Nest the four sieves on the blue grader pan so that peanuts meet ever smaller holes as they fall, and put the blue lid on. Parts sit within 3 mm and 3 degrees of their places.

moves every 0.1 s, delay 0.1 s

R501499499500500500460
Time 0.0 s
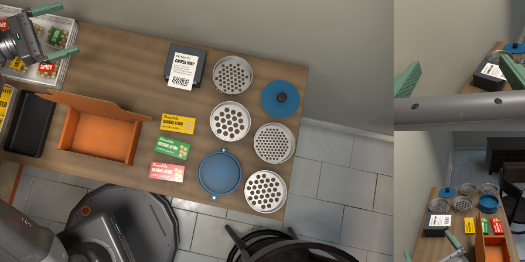C581 R419691343591514538538504408110e392629252

R507495502499500501460
R516489507498500503460
R528482511496500506500
R537476513495499508460
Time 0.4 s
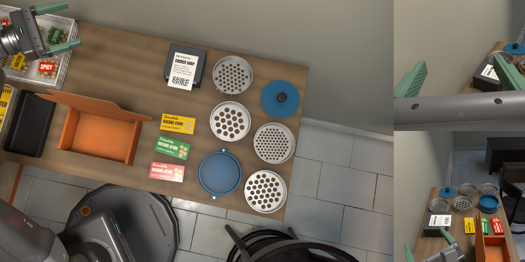C581 R424688345591518538538503408082e394628251

R543474511495497508460
R547476507496495507460
R549481502497494506460
R551487498497494506479
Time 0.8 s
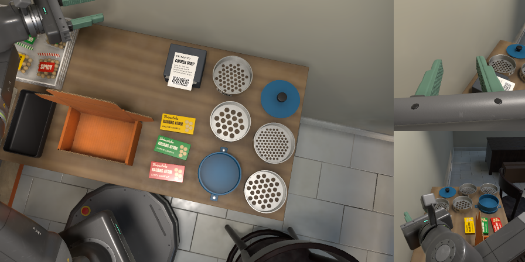C581 R443678350586531541542501409035e405622247

R552492493497493505500
R552495488497492505500
R550499484497492505500
R549502481497492505500
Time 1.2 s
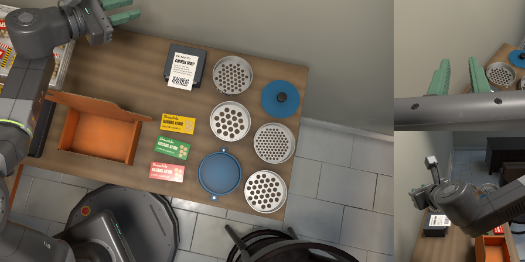C581 R465675347579540548552500414025e417615238

R548505478497492504500
R546508474497491504500
R544511473497491504500
R543513472497491505500
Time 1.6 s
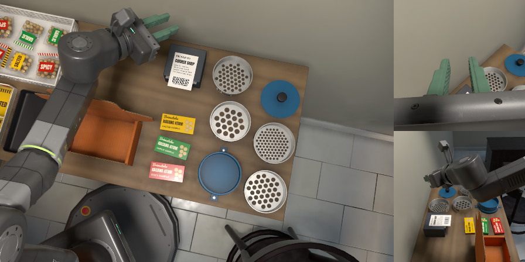C581 R486678338569547555562500422025e427611228

R542517471496490504500
R541519470496490504500
R540521471496491503500
R539522473496491503500
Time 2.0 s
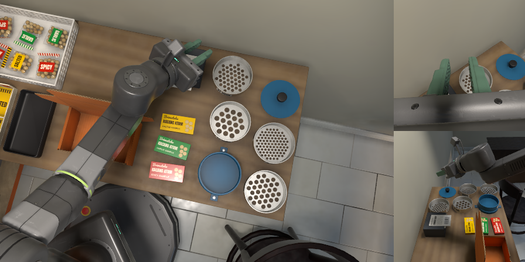C581 R505686326558554561573500432025e435609221

R540525475496491503500
R540526476496491502500
R540527476496492501500
R539528476497493501500
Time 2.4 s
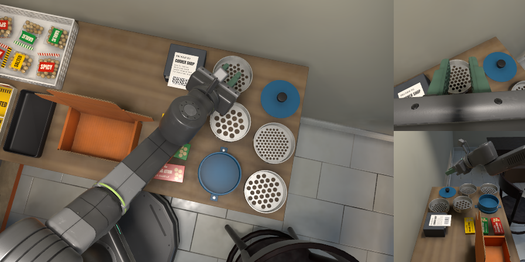C581 R523697316547560565582499442025e446611220

R538529476497493501500
R538529476497492501500
R537529474498493501500
R535530473498493501500
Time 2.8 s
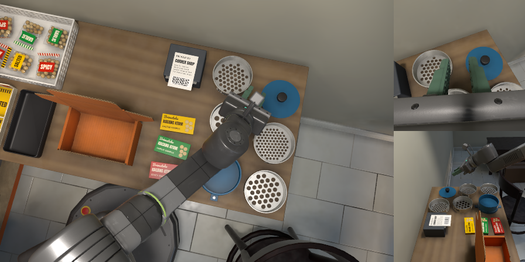C581 R540710306538563567588498452025e461616221

R533530472498494501500
R532531470498494501500
R530531469499494501500
R529531468500494500500
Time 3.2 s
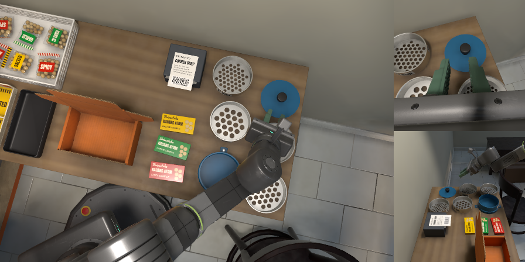C581 R555724294531566569592498461025e477624219

R526532467500494500500
R524532466500495501500
R521530467500495501500
R517526469500496501500
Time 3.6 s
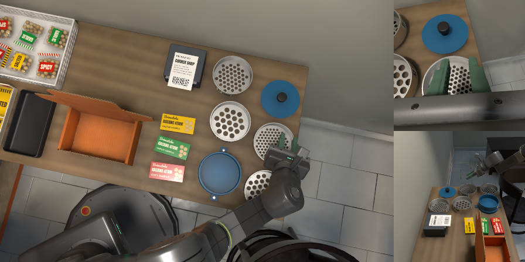C581 R566738280524566571595499469025e492634214

R512521475501497501500
R508516481501497500500
R504509488
R501503495
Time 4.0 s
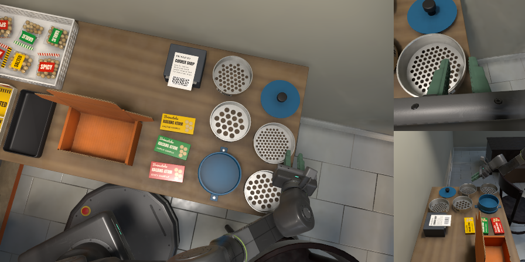C581 R572747270520565573597500474025e501642208

hold
hold
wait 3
R498498500
hold
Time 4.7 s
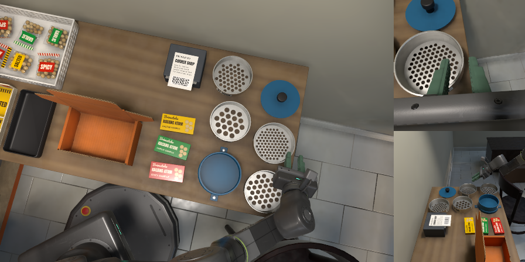C581 R572747270520565573597500474025e502642207

hold
R499501501
R501507505
R504514509
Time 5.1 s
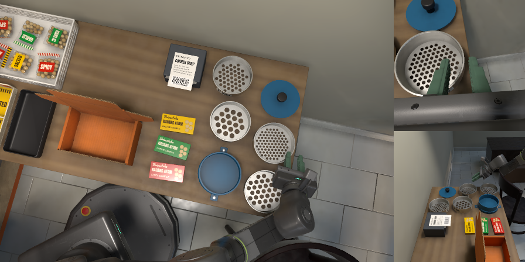C581 R572748270520565573597500474025e502642207

R506520513
R506522516
R504520515500500500500
R503516513
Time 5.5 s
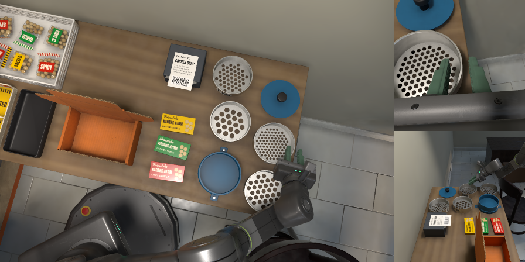C581 R574757276519566573597500474025e506649212

R502511510
R501508507
R500504503
hold
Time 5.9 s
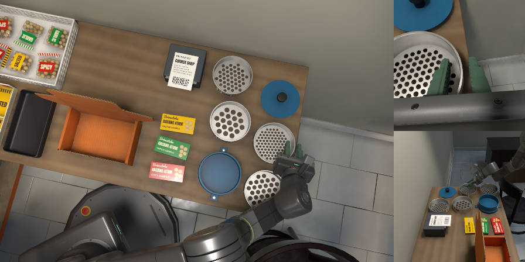C581 R576762280519566573597500474025e508655215

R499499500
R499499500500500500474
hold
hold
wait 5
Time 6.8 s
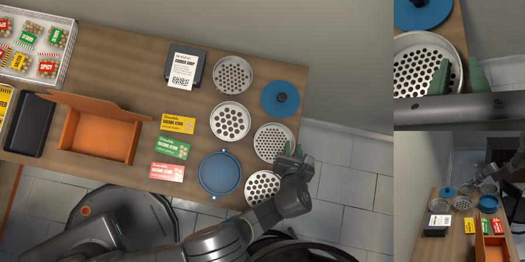C581 R576762280519566573597500474025e508655216

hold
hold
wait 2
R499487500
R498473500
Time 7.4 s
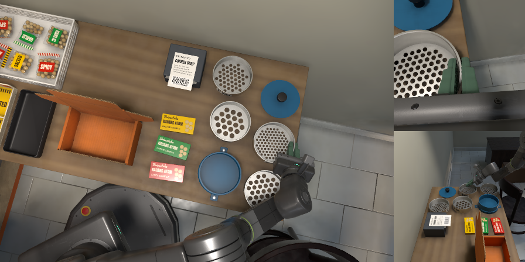C581 R576761280519566573597500474006e508655216

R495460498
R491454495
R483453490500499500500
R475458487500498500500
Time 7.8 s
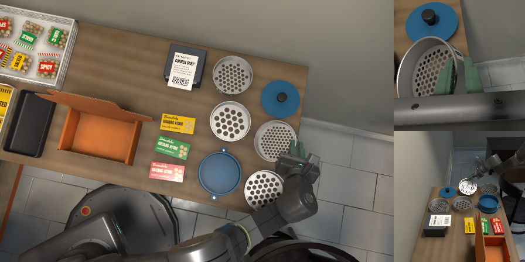C581 R573744279520566573597500474010e502645212

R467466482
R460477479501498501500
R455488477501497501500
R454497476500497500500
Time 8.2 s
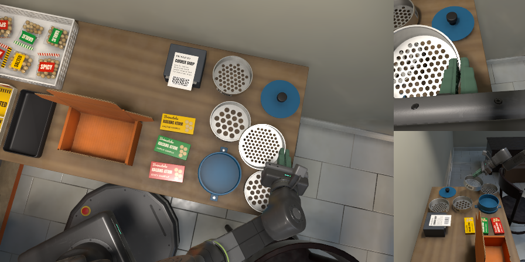C581 R558732270517565574597500477003e490630206

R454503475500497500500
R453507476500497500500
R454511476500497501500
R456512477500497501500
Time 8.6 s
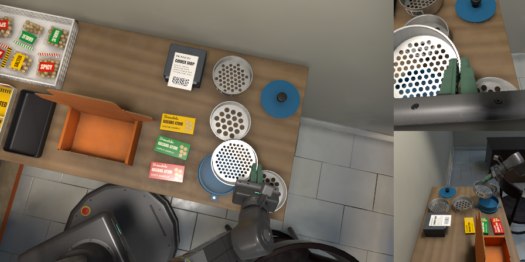C581 R539733259515565574598499481003e481622201

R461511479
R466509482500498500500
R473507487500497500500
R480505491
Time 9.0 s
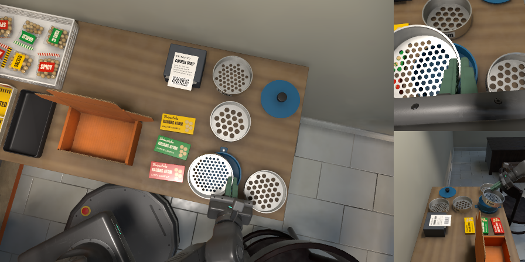C581 R523738251512565575599500484003e477619198

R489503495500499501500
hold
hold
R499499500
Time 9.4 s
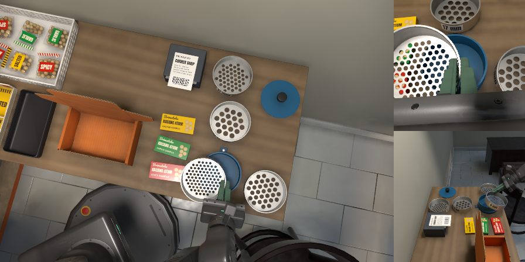C581 R519739249511565575599500486003e477618197

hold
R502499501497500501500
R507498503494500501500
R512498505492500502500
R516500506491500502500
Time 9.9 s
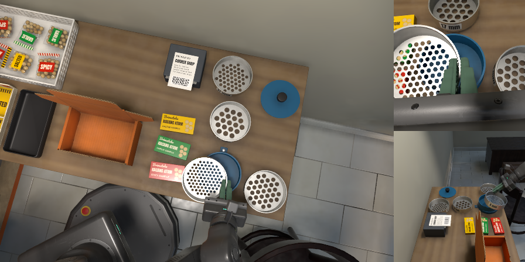C581 R521739249510569572599500486003e476618197

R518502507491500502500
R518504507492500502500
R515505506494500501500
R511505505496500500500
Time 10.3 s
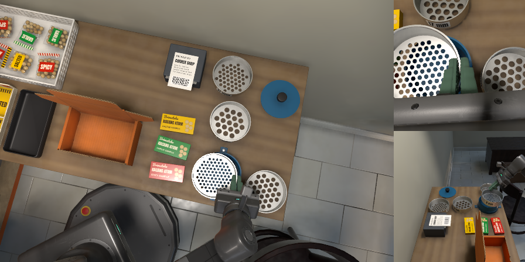C581 R528740253508578562599501486003e477619199

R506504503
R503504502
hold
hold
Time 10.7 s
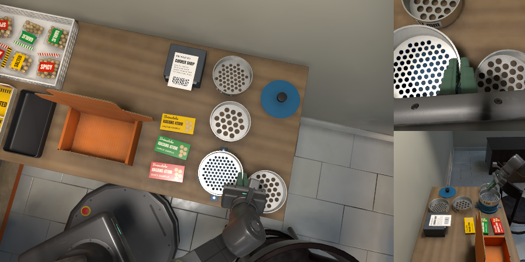C581 R532743254508581559599500486003e480621201

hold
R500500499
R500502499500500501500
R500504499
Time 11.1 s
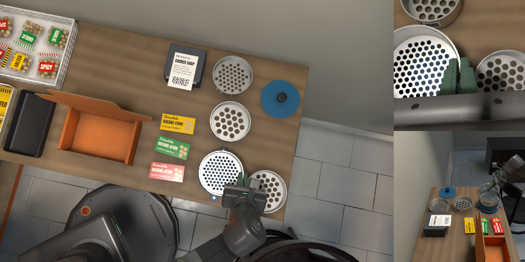C581 R533743254508581559599500486003e480621201

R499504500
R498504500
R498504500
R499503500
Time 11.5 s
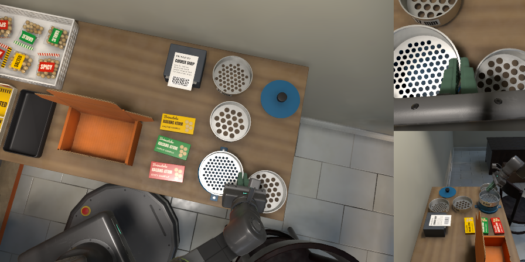C581 R533745254507581559599501486003e482622201

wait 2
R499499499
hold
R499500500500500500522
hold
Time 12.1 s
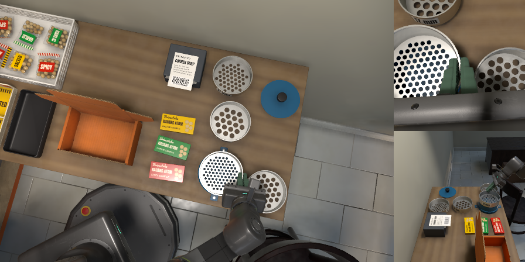C581 R533746254508581559599501486003e482623201

R499499500
hold
hold
hold
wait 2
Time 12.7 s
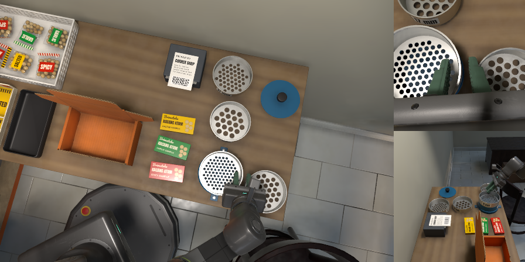C581 R533746254507581559599501486025e483623202

R498488496
R498477494
R500469500502498499500
R502468512504495499500
R505472528506492500500
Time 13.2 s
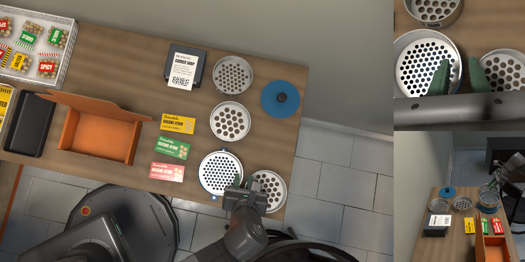C581 R533738253507580560599501487025e477619199

R508479542507490500500
R510490550506489499500
R510499552506489499500
R509506552505489500500
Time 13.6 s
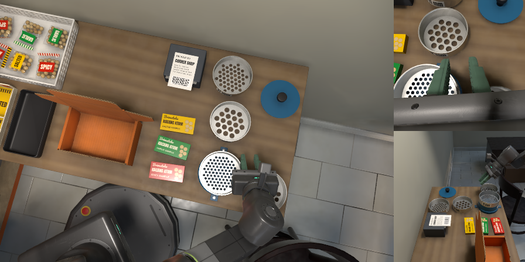C581 R536729270499575567600501501025e479621204

R509510552505490500500
R509512551505491500500
R508514551504492500500
R507515550504492501500
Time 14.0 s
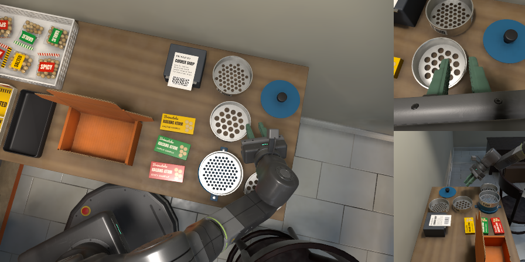C581 R540733292488570570599501516025e489632216

R506516550505492501500
R506517550505493500500
R504516549505495500500
R503515544505496501500
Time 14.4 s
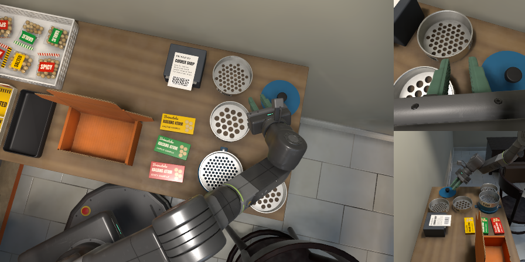C581 R543741315478566572596500528025e497647229

R502513538504496501500
R501510529503497501500
R500507520503499500500
R500503510502500500500
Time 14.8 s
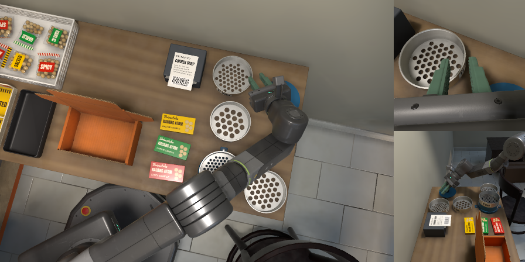C581 R543747332473561574594501534025e500662239

hold
hold
hold
hold
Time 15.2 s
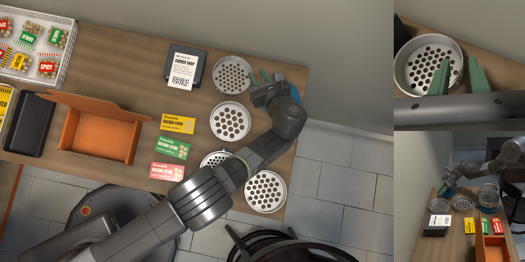C581 R543748334472560575594500534025e501664241

hold
hold
R500499498
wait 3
R498506505
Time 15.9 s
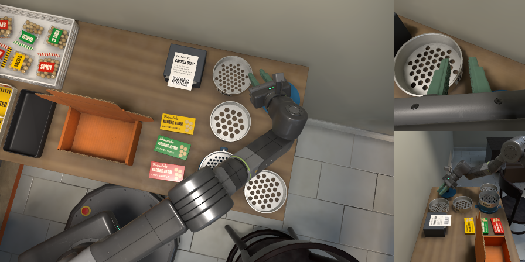C581 R544748334473560575594500534025e501664241

R496513511
R494519516
R493521517
R493519516
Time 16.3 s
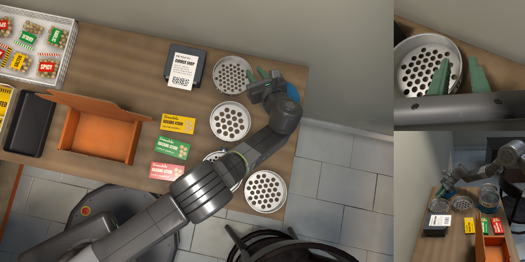C581 R542754339472560575594500534025e501668244

R495516513
R496512509
R497508506
R498503503
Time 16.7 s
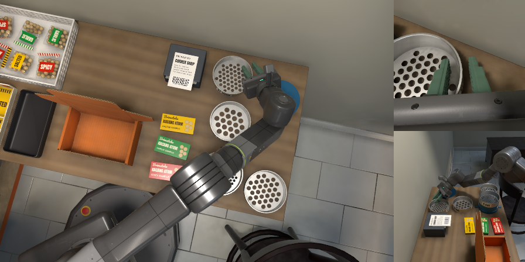C581 R540761345472560575594500534025e501675248

hold
hold
R500499499500500500475
hold
hold
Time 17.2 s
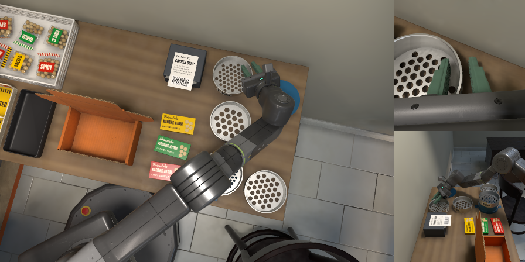C581 R540762346472560575594500534025e501677249

hold
hold
hold
hold
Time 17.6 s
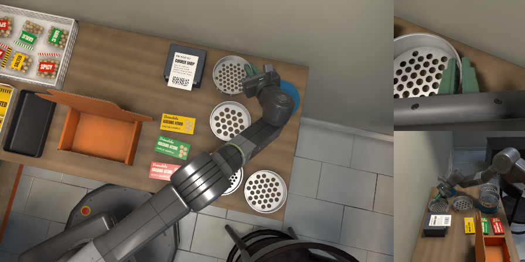C581 R540762346473560575594500534006e501677249

hold
R499485498
R499470496
R500458488500501500500
R501454479500502500500
R502455468500503500500
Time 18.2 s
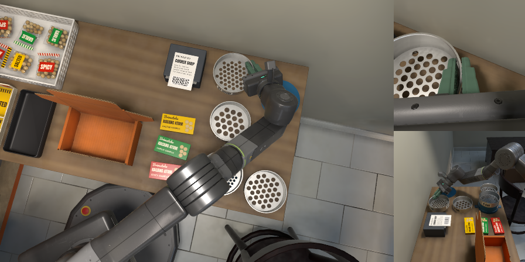C581 R540751344473560575594500534006e499668246

R502462459500504501500
R503470453500505501500
R503475450500506500500
R503481448500507500500
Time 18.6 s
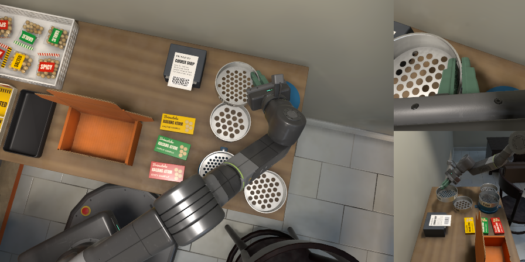C581 R542735327478560577596500528006e495650235

R502485446500507500500
R502488445499507500500
R501490445499507501500
R499492445500507501500
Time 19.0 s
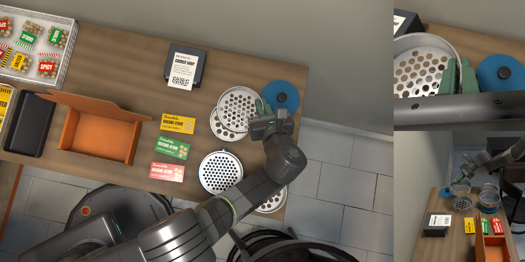C581 R543728304487560579599499517006e491636221

R498494445500508500500
R495495445500510500500
R490497446500511501500
R483501450499512501500
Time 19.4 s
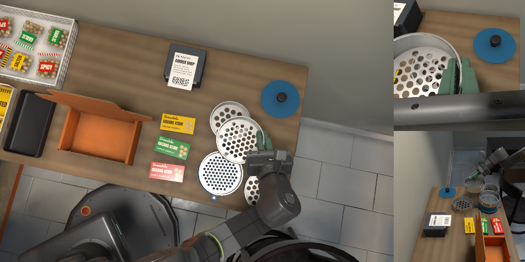C581 R543725280497560580600500504006e485627208

R477507456499512500500
R478516466500509500500
R483524476500505500500
R491525487
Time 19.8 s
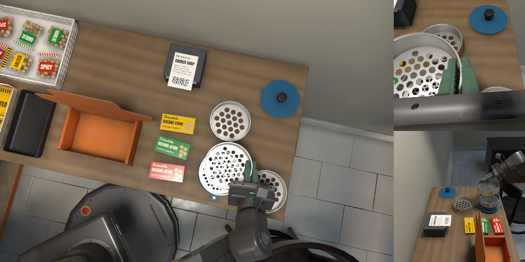C581 R535728261510560580599500488006e479620200

R496520495
R499511499
R499503500500501501500
hold
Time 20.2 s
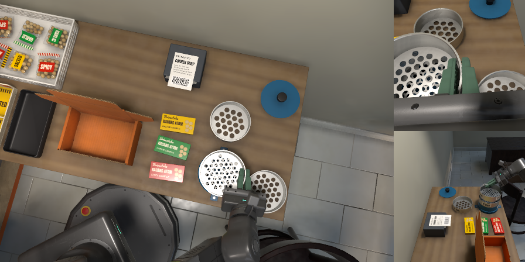C581 R533737257511560579599500486006e483623200

hold
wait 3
R499499501
hold
hold
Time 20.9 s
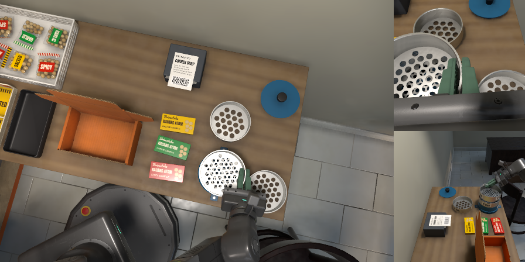C581 R533737258511560579599500486006e483623200

hold
R498500500
R497503499
R498505499
R499505500
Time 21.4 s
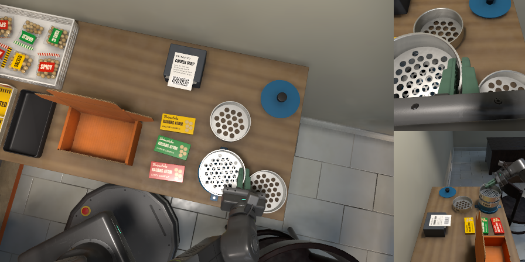C581 R533738258511560579599500486006e483623201

R498504500
R498504500
R499504500
hold
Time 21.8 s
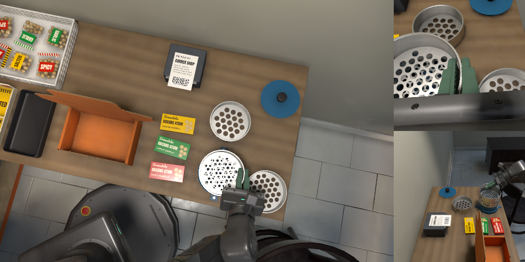C581 R532740258511560579599500486006e485625201

hold
R499500499500500500520
hold
hold
hold
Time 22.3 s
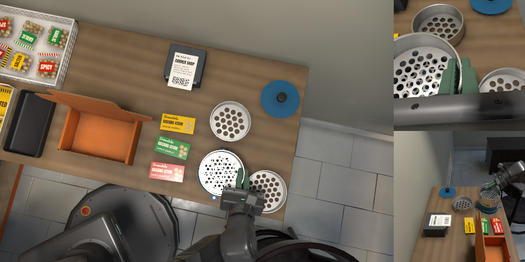C581 R533741258511560579599500486012e485625202

hold
hold
R498489497
R499478493
R503474487
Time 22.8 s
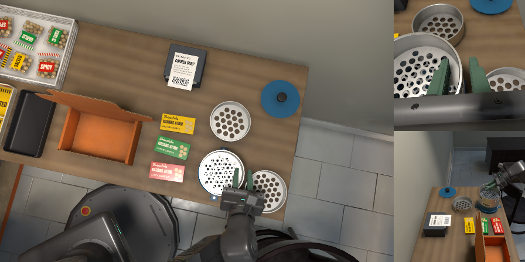C581 R533739257511560579599500486026e484624201

R510478483
R522486478
R531495474501499500500
R536507474
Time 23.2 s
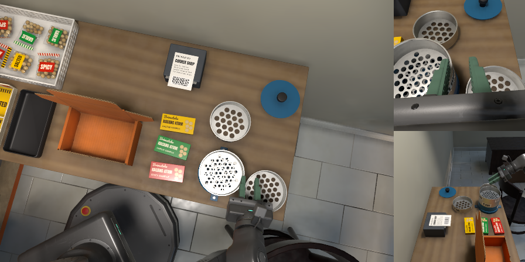C581 R538730250511560579599500486026e481621194

R537516476500498500500
R536522480500498499500
R534525483
R529524486501499500500
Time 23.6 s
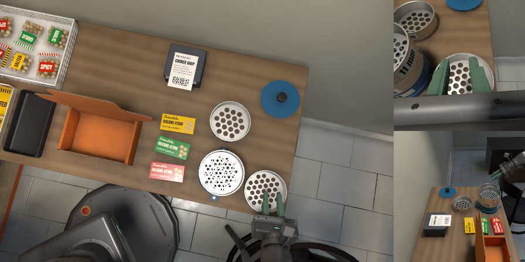C581 R554736240509560580599500488026e493630187

R524521488
R518517491
R512512495500500499500
R506506497
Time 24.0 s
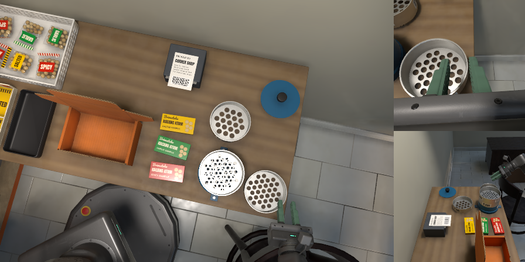C581 R565746235508559581599501490026e504641183

hold
hold
hold
R500509509
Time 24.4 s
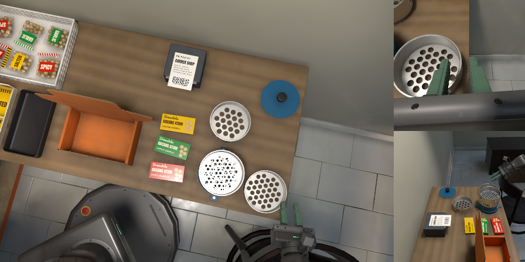C581 R567748234508559581599500490026e505643183

R500520518
R501525522
R501524521
R500519517
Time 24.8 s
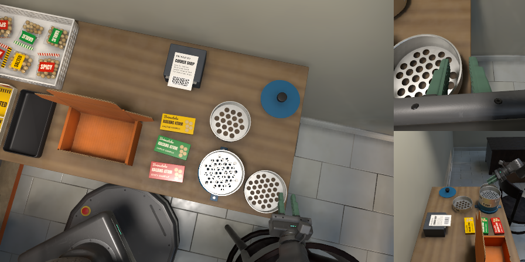C581 R568756241508559581599500490026e509648187

R500513512500500500500
R499506506
hold
hold
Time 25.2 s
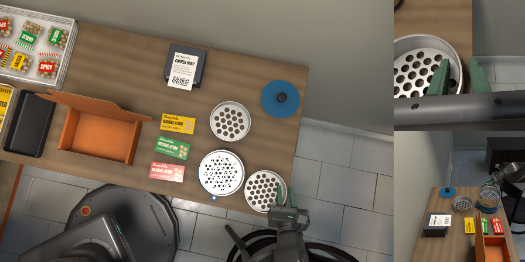C581 R568762245508559581599500490026e512653191

R499499500500500500474
hold
hold
hold
hold
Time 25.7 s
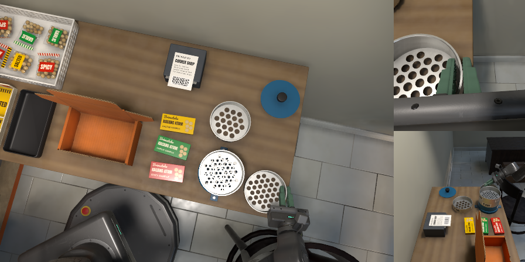C581 R568762245508559581599500490007e512653191

hold
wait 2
R501488499
R504475498
R509463496
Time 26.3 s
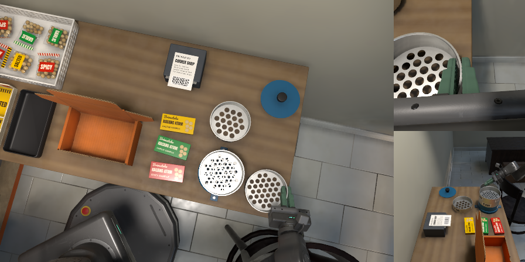C581 R569758245508559581599500490006e511652191

R512457495
R509452496
R502450498500501500500
R488453503
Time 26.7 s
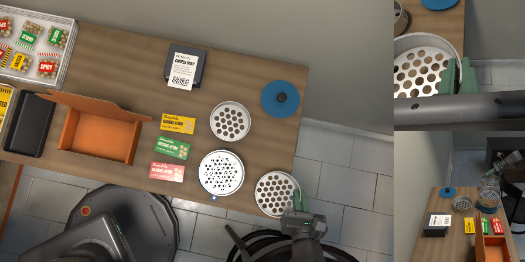C581 R573740243508559580599500490006e505643188

R475457509500501500500
R466463513500501500500
R460469515500501500500
R455476517501501500500
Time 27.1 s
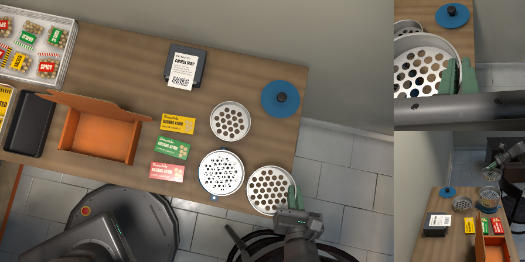C581 R562722247510559580599500488006e492629189

R453484517
R453496517500501501500
R455506517
R464516513
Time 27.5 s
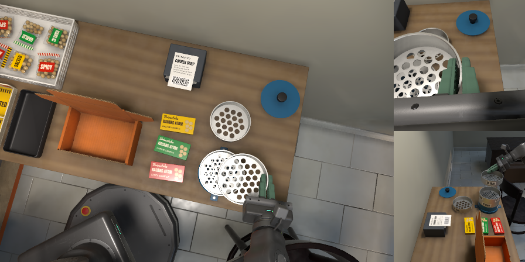C581 R542718254512559580599500486006e477618193

R474522509
R486522505
R494517502
R498509500
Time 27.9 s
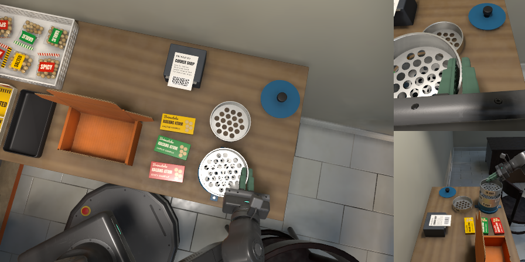C581 R533727258511559580599500486006e476618197

R499503499
hold
hold
hold
R499501500
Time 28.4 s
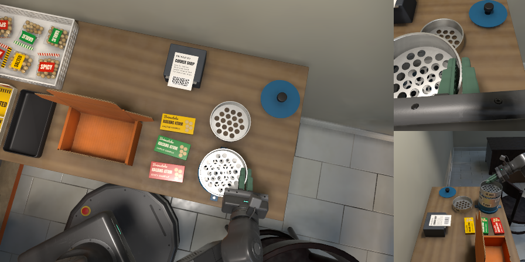C581 R533729257511559580599500486006e477619198

R498503500
R498504500
R499504500
R499505499
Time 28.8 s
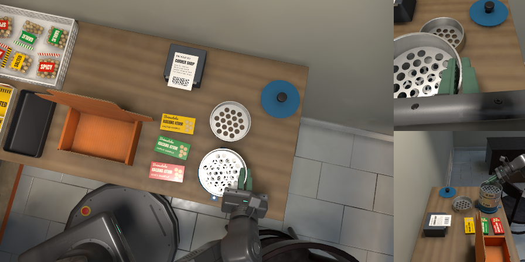C581 R533730258511559580599500486006e478620198

R499504499
R499502500
hold
hold
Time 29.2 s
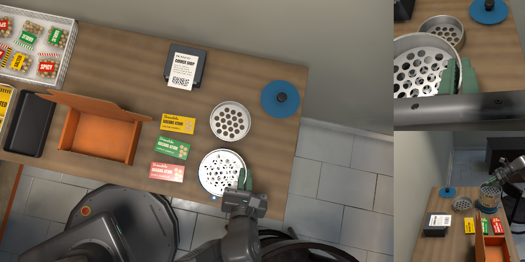C581 R533732258511559580599500486006e480621199

hold
R499499500500500500519
hold
hold
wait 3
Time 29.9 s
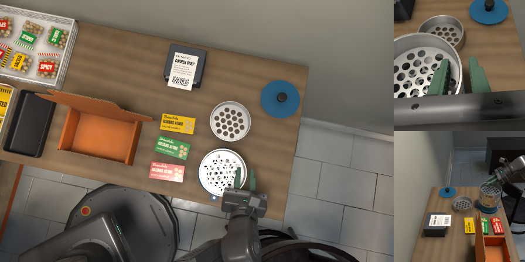C581 R533732258511559580599500486025e480621199

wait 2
R498489496
R498478493
R500470497500497500500
R503469506500494500500
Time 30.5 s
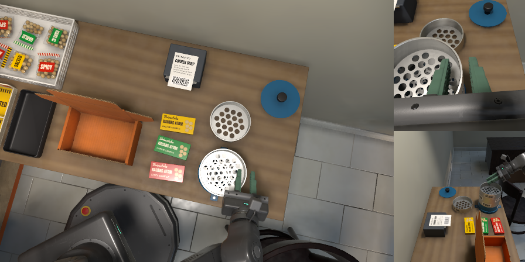C581 R533726256511559580599500486025e476618197

R508473519499490500500
R512478531499486500500
R515490538498484500500
R515501541498483500500
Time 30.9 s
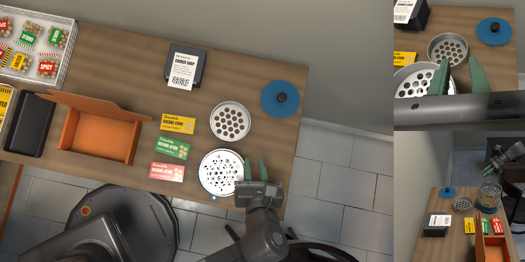C581 R537715266497560580600500503025e475617197

R514512541499483500500
R513520540499483499500
R511526537499484499500
R507530535499484499500
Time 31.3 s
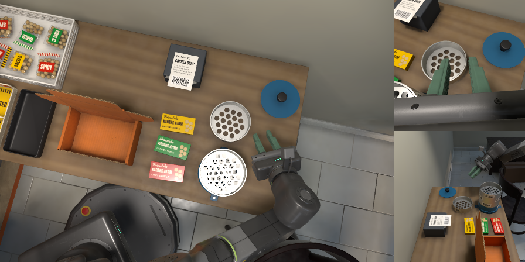C581 R543722284477563574596500529025e488629207

R503535531499484499500
R499538526499484499500
R495536520499486499500
R493531515499489499500
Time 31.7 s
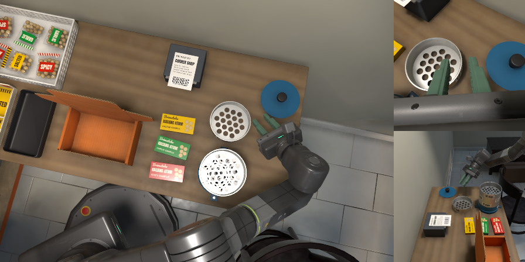C581 R544738296461565566586500551025e501646218

R493524511500492499500
R495517507500494500500
R497508504
R499502501500499499500
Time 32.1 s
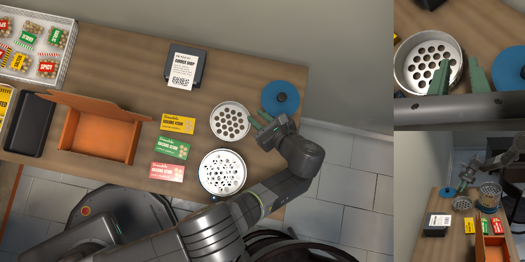C581 R542748301454565560579500561025e506657224

hold
R499499499500500500500
R499501501
R495510506
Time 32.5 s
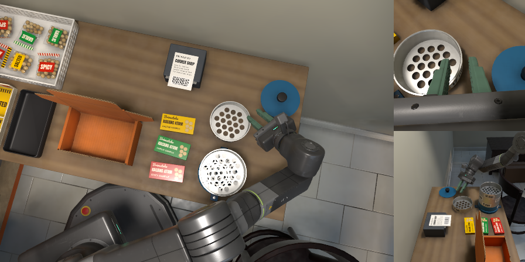C581 R542748301454565560579500561025e506657225

R490520512
R487525516
R487524516
R489519513
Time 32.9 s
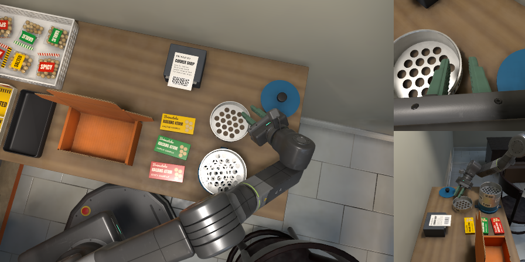C581 R538757306454565560579500561025e506661229

R493513509
R496507504
hold
hold
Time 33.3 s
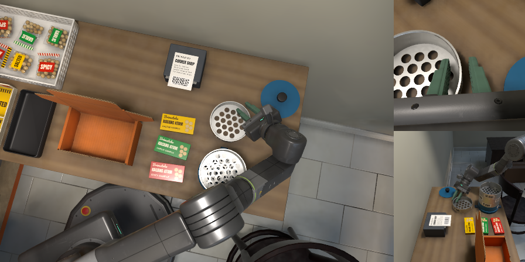C581 R535762310454565560579500561025e506665233

R499499499500500500474
R499499500
hold
hold
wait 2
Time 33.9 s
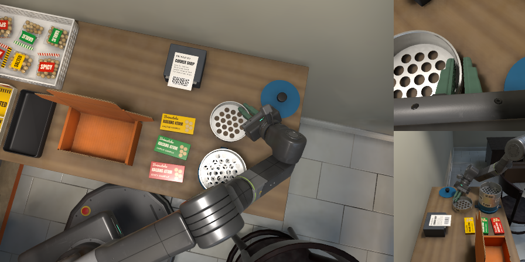C581 R535762310454565560579500561006e506665233

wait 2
R500486499500501500500
R500472499500503500500
R500458498500507500500
R501450497500511500500
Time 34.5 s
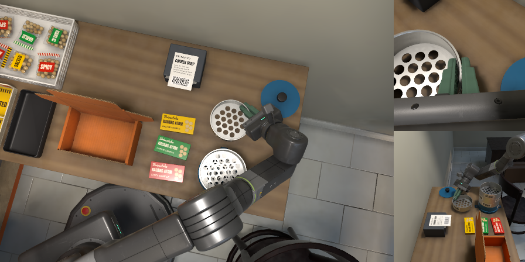C581 R535756310455565561580500559006e505661231

R501446494500515500500
R501446490500516500500
R500448485500517501500
R499451479499517501500
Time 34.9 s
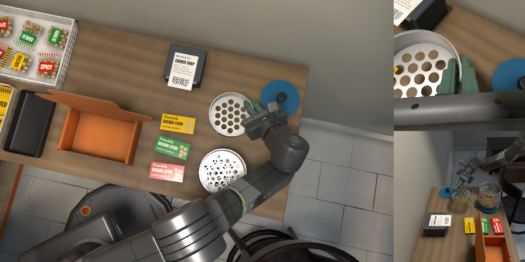C581 R536734307469565569591499542006e494642225

R498456471500516500500
R497461464500515500500
R495468458500515500500
R495475453500514500500
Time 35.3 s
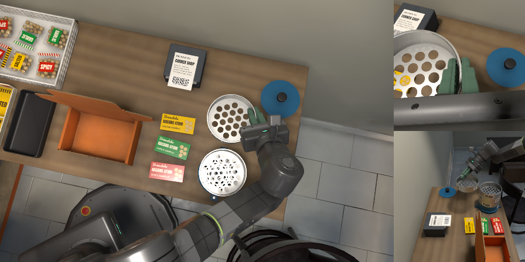C581 R536715296487565574598500518006e480624213

R494484450500514501500
R495492448499514501500
R495502448499514500500
R495510451500514500500
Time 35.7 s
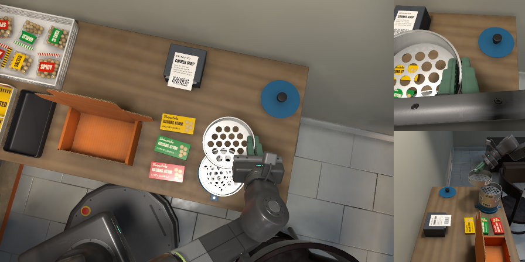C581 R534708274503566576600500496006e467614201

R496519461500511501500
R497524473499508500500
R499524486499504500500
R499519495
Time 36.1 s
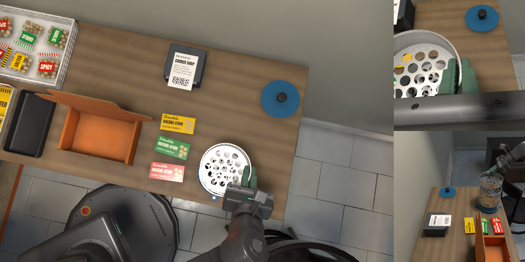C581 R533715257516566574598500479006e464611195

R499510499
R498503500500501500500
hold
R499499500
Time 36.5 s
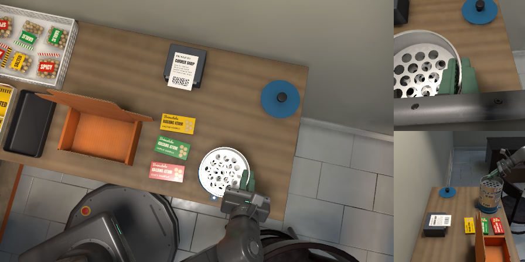C581 R533720256517566573597500478006e467613196

hold
R499501499
R499503499
R499504500
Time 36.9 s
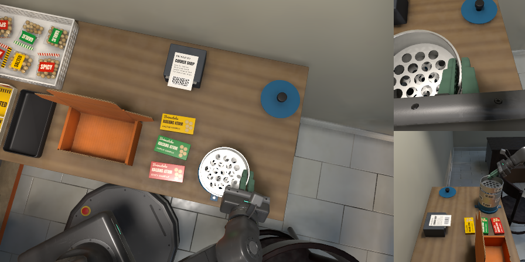C581 R533721255517566573597500477006e467613196

R499504500
R499504500
R498504500
hold
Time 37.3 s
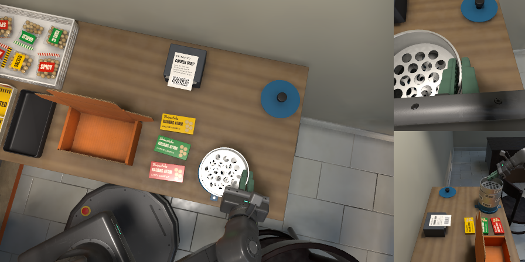C581 R533723256517566573597500477006e469614197

R499500500
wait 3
R498499499
R497498499
hold
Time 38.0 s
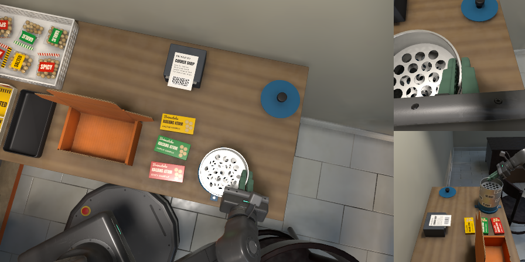C581 R533724255517566573597500477006e469614197

hold
hold
R499499500501500500520
hold
hold
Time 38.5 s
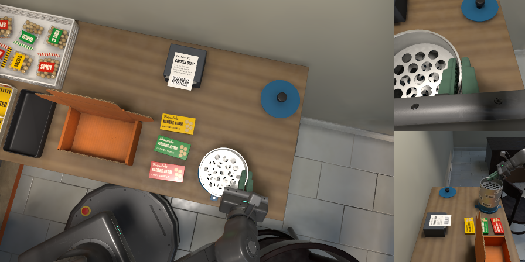C581 R533724255517565574597500477006e469614197

hold
R499500500
hold
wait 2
R498488496
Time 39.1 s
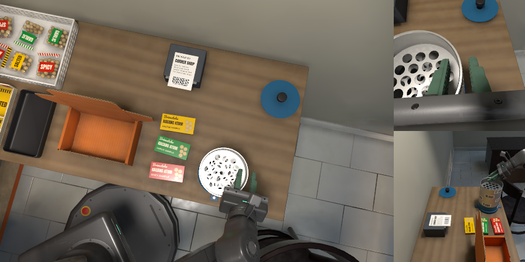C581 R533724256517565574597500477026e469614197

R497475493
R500467496499503500500
R506465503499506500526
R514466517499510499500
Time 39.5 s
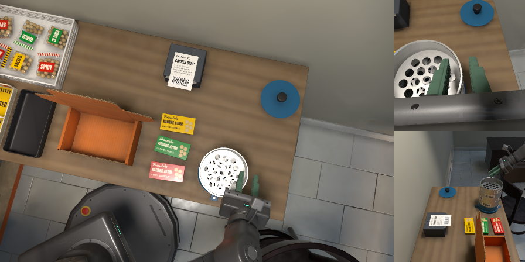C581 R533713254520566573597500474026e462610194

R520469528500515499500
R524476536502517499500
R525482540503518498500
R525490542503518499500
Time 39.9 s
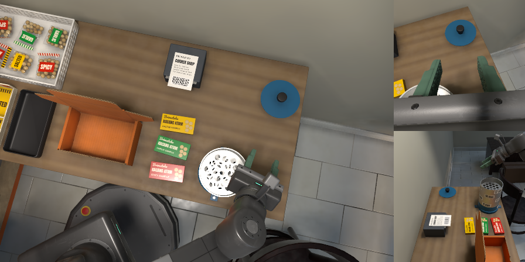C581 R542701267536565567589499454052e455608197

R523496542503518499500
R523505541502518499500
R521512541501518499500
R519520540500518499500
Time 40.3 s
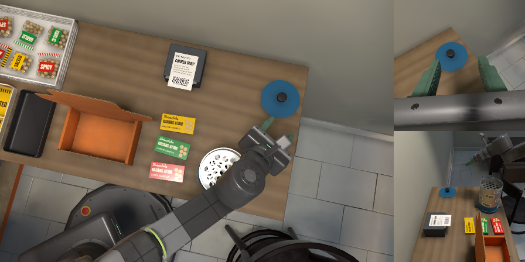C581 R552701285553562557573500432052e459611208

R516526538499517499500
R512532535499517499500
R509536533499517499500
R506539530499517499500
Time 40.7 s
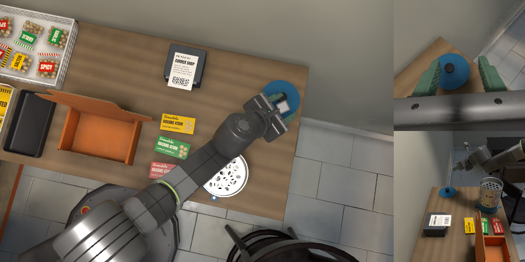C581 R558714302567562541553499415052e466621226

R503542526499517498500
R502543522500516497500
R501543518502516497500
R501540513502514497500
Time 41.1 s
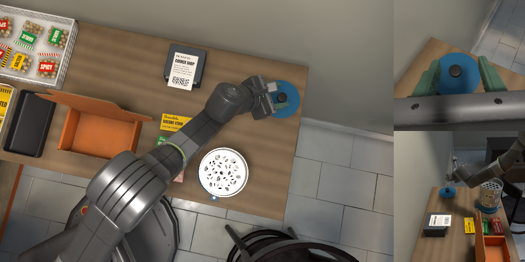C581 R560732313576560523530497405052e471635245

R500535509502511497500
R499527506502508497500
R499519503502506498500
R499510500501503499500
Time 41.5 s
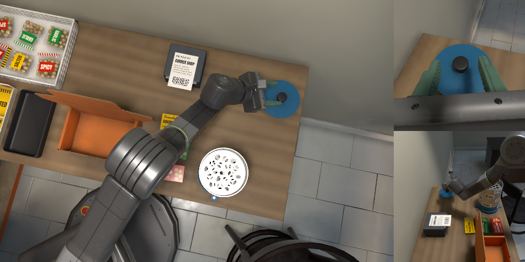C581 R560747317582557512515499401052e474649257

hold
hold
R500499499
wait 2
R500499498
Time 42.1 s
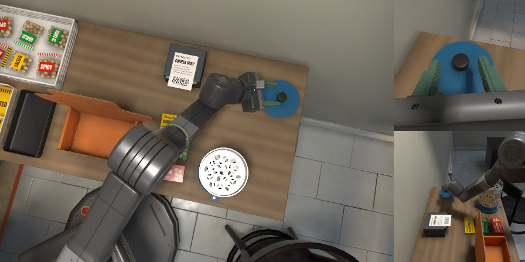C581 R560748317582556511514500401052e474652258

hold
R500499498
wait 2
R508509500
R516519501
R521525501
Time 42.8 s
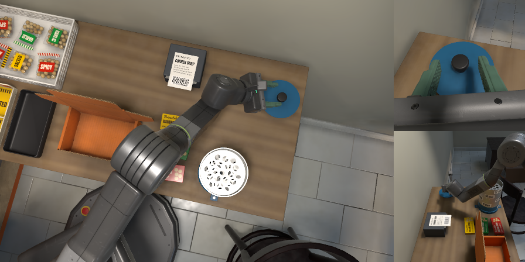C581 R563751318582556511513500401052e476653259

R520523501
R516519501
R511513501
R505506499
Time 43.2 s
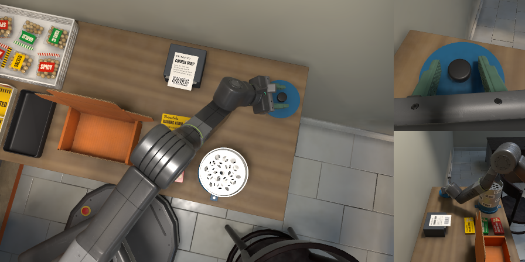C581 R571761319582556511513500401052e482664261

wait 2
R500499499500500500460
R500499499500500500460
R499499499500500500460
hold
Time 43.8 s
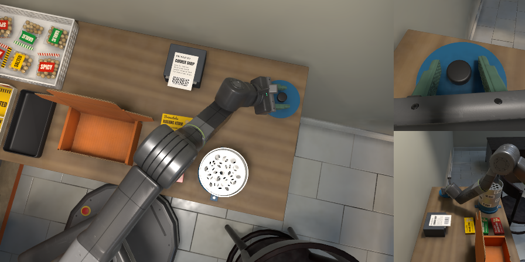C581 R571762319582556511514500401052e483666261

R500499499500500500460
R500499499500500500469
hold
hold
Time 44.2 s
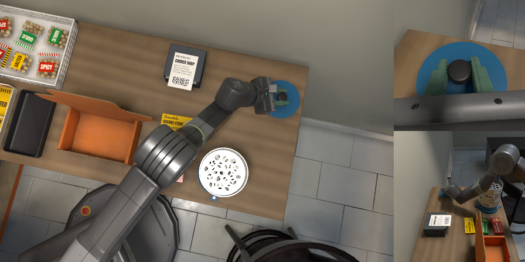C581 R571762319582556511514500401030e483666261

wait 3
R499485498
R498471497
R493457492
R487452486
R482450480
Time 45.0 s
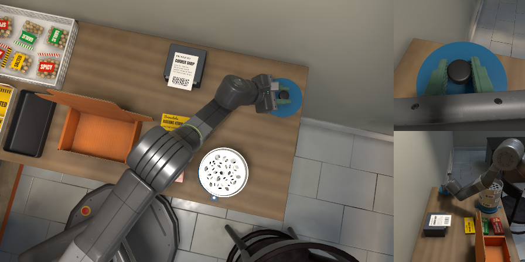C581 R570752317582556511514500401030e480657258

R478455474
R476458470
R476459468501501500500
R476460467
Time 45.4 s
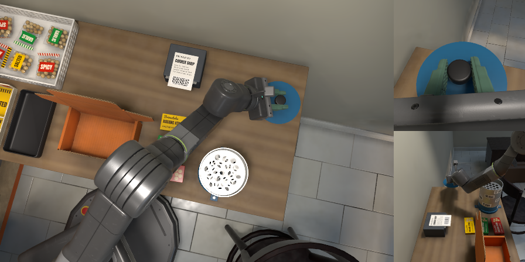C581 R561732307582556511514500401030e471638248

R476461466
R475463465
R474465463
R473468462
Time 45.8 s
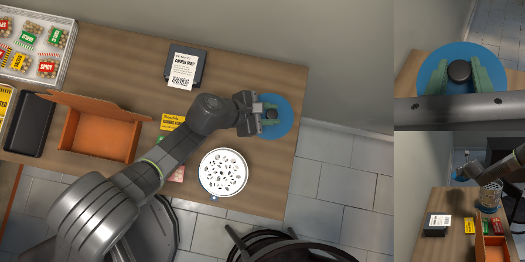C581 R551715293582556511513501401030e460622234

R471472461
R468478459
R465485458
R464494459499501500500
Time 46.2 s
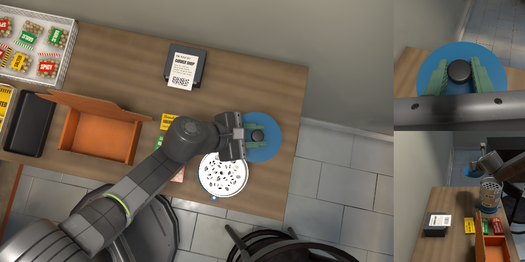C581 R539703276582556511513501401030e447610217

R464503461
R470513467
R478520475
R488522486
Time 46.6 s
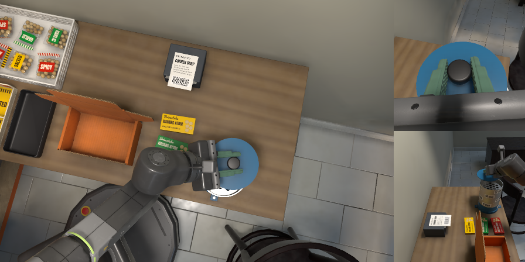C581 R524704259582556510513500401030e438605205

R495519495
R499511499
R499504500
hold
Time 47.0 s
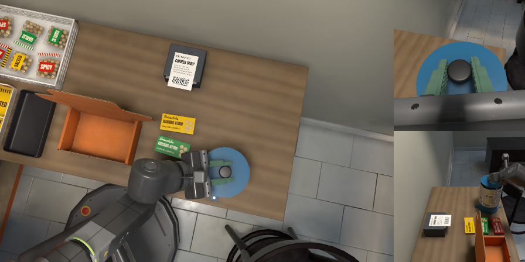C581 R521712256582556510512500401030e441606207

hold
R500500499
R500502499
R499504500
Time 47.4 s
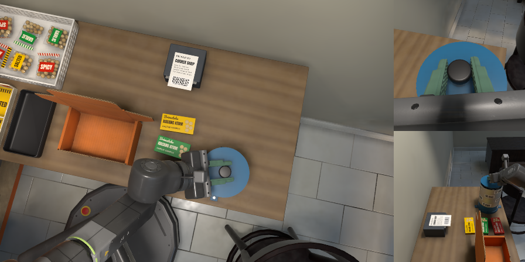C581 R521712256582556510512500401030e441606207

R499504500
R499504500
R500505499
R500505499
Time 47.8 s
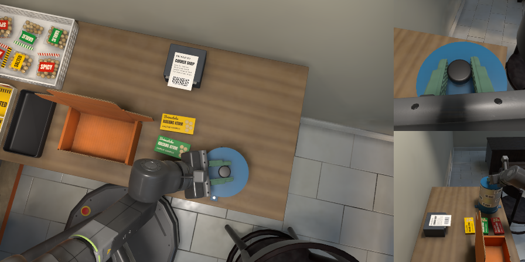C581 R521714256582556510512500401030e442606209

hold
R499500500
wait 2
R500501500500500500521
hold
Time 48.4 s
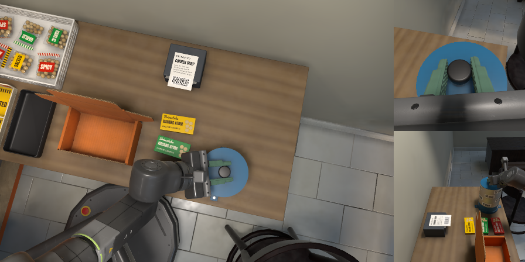C581 R521715256582556510512500401030e443607210

hold
hold
hold
R499499499
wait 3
R495487499501500500540
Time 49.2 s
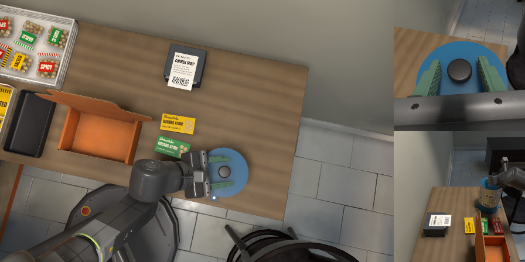C581 R521716256582556510512500401051e444607210

R490474498501500500540
R483467497500500500540
R478467497500500500540
R473470497500500500540
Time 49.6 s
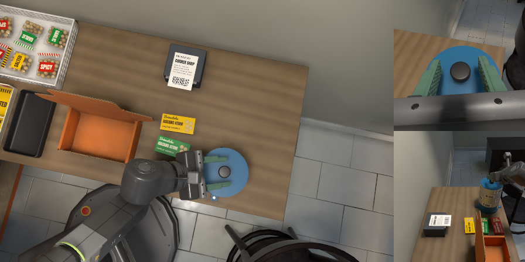C581 R517707256582556510512500401053e435604203

R470475497500500500535
R473482496
R480489497
R490495498
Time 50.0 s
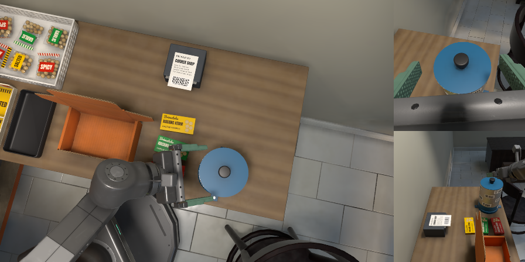C581 R505696254582556511513501401110e423602191

R497498500
hold
hold
hold
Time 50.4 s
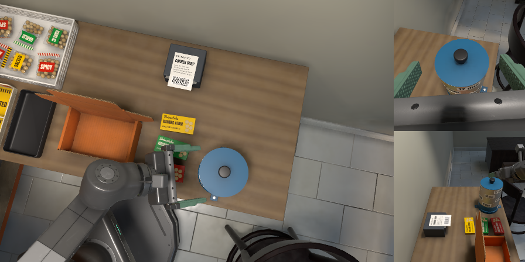C581 R502694254582556511512500401110e422601188

hold
R501500500
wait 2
R500500500
hold
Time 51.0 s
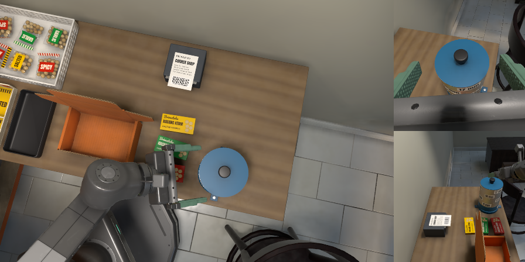C581 R502695254582556511512500401110e422602188

hold
hold
hold
hold
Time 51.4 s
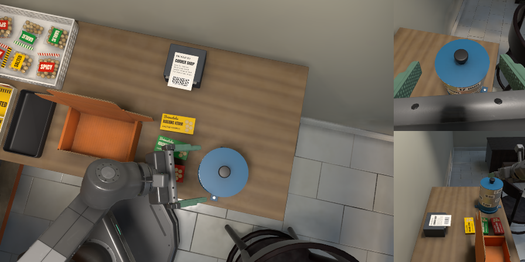C581 R502695254582556511512500401110e422602189

hold
hold
hold
hold
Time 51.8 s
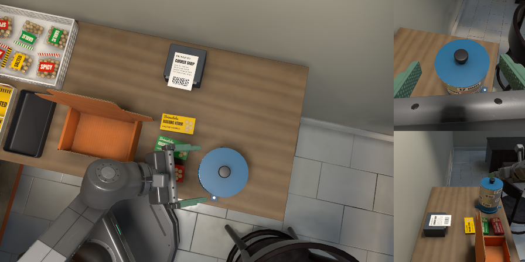C581 R502695254582556511512500401110e422602189

done
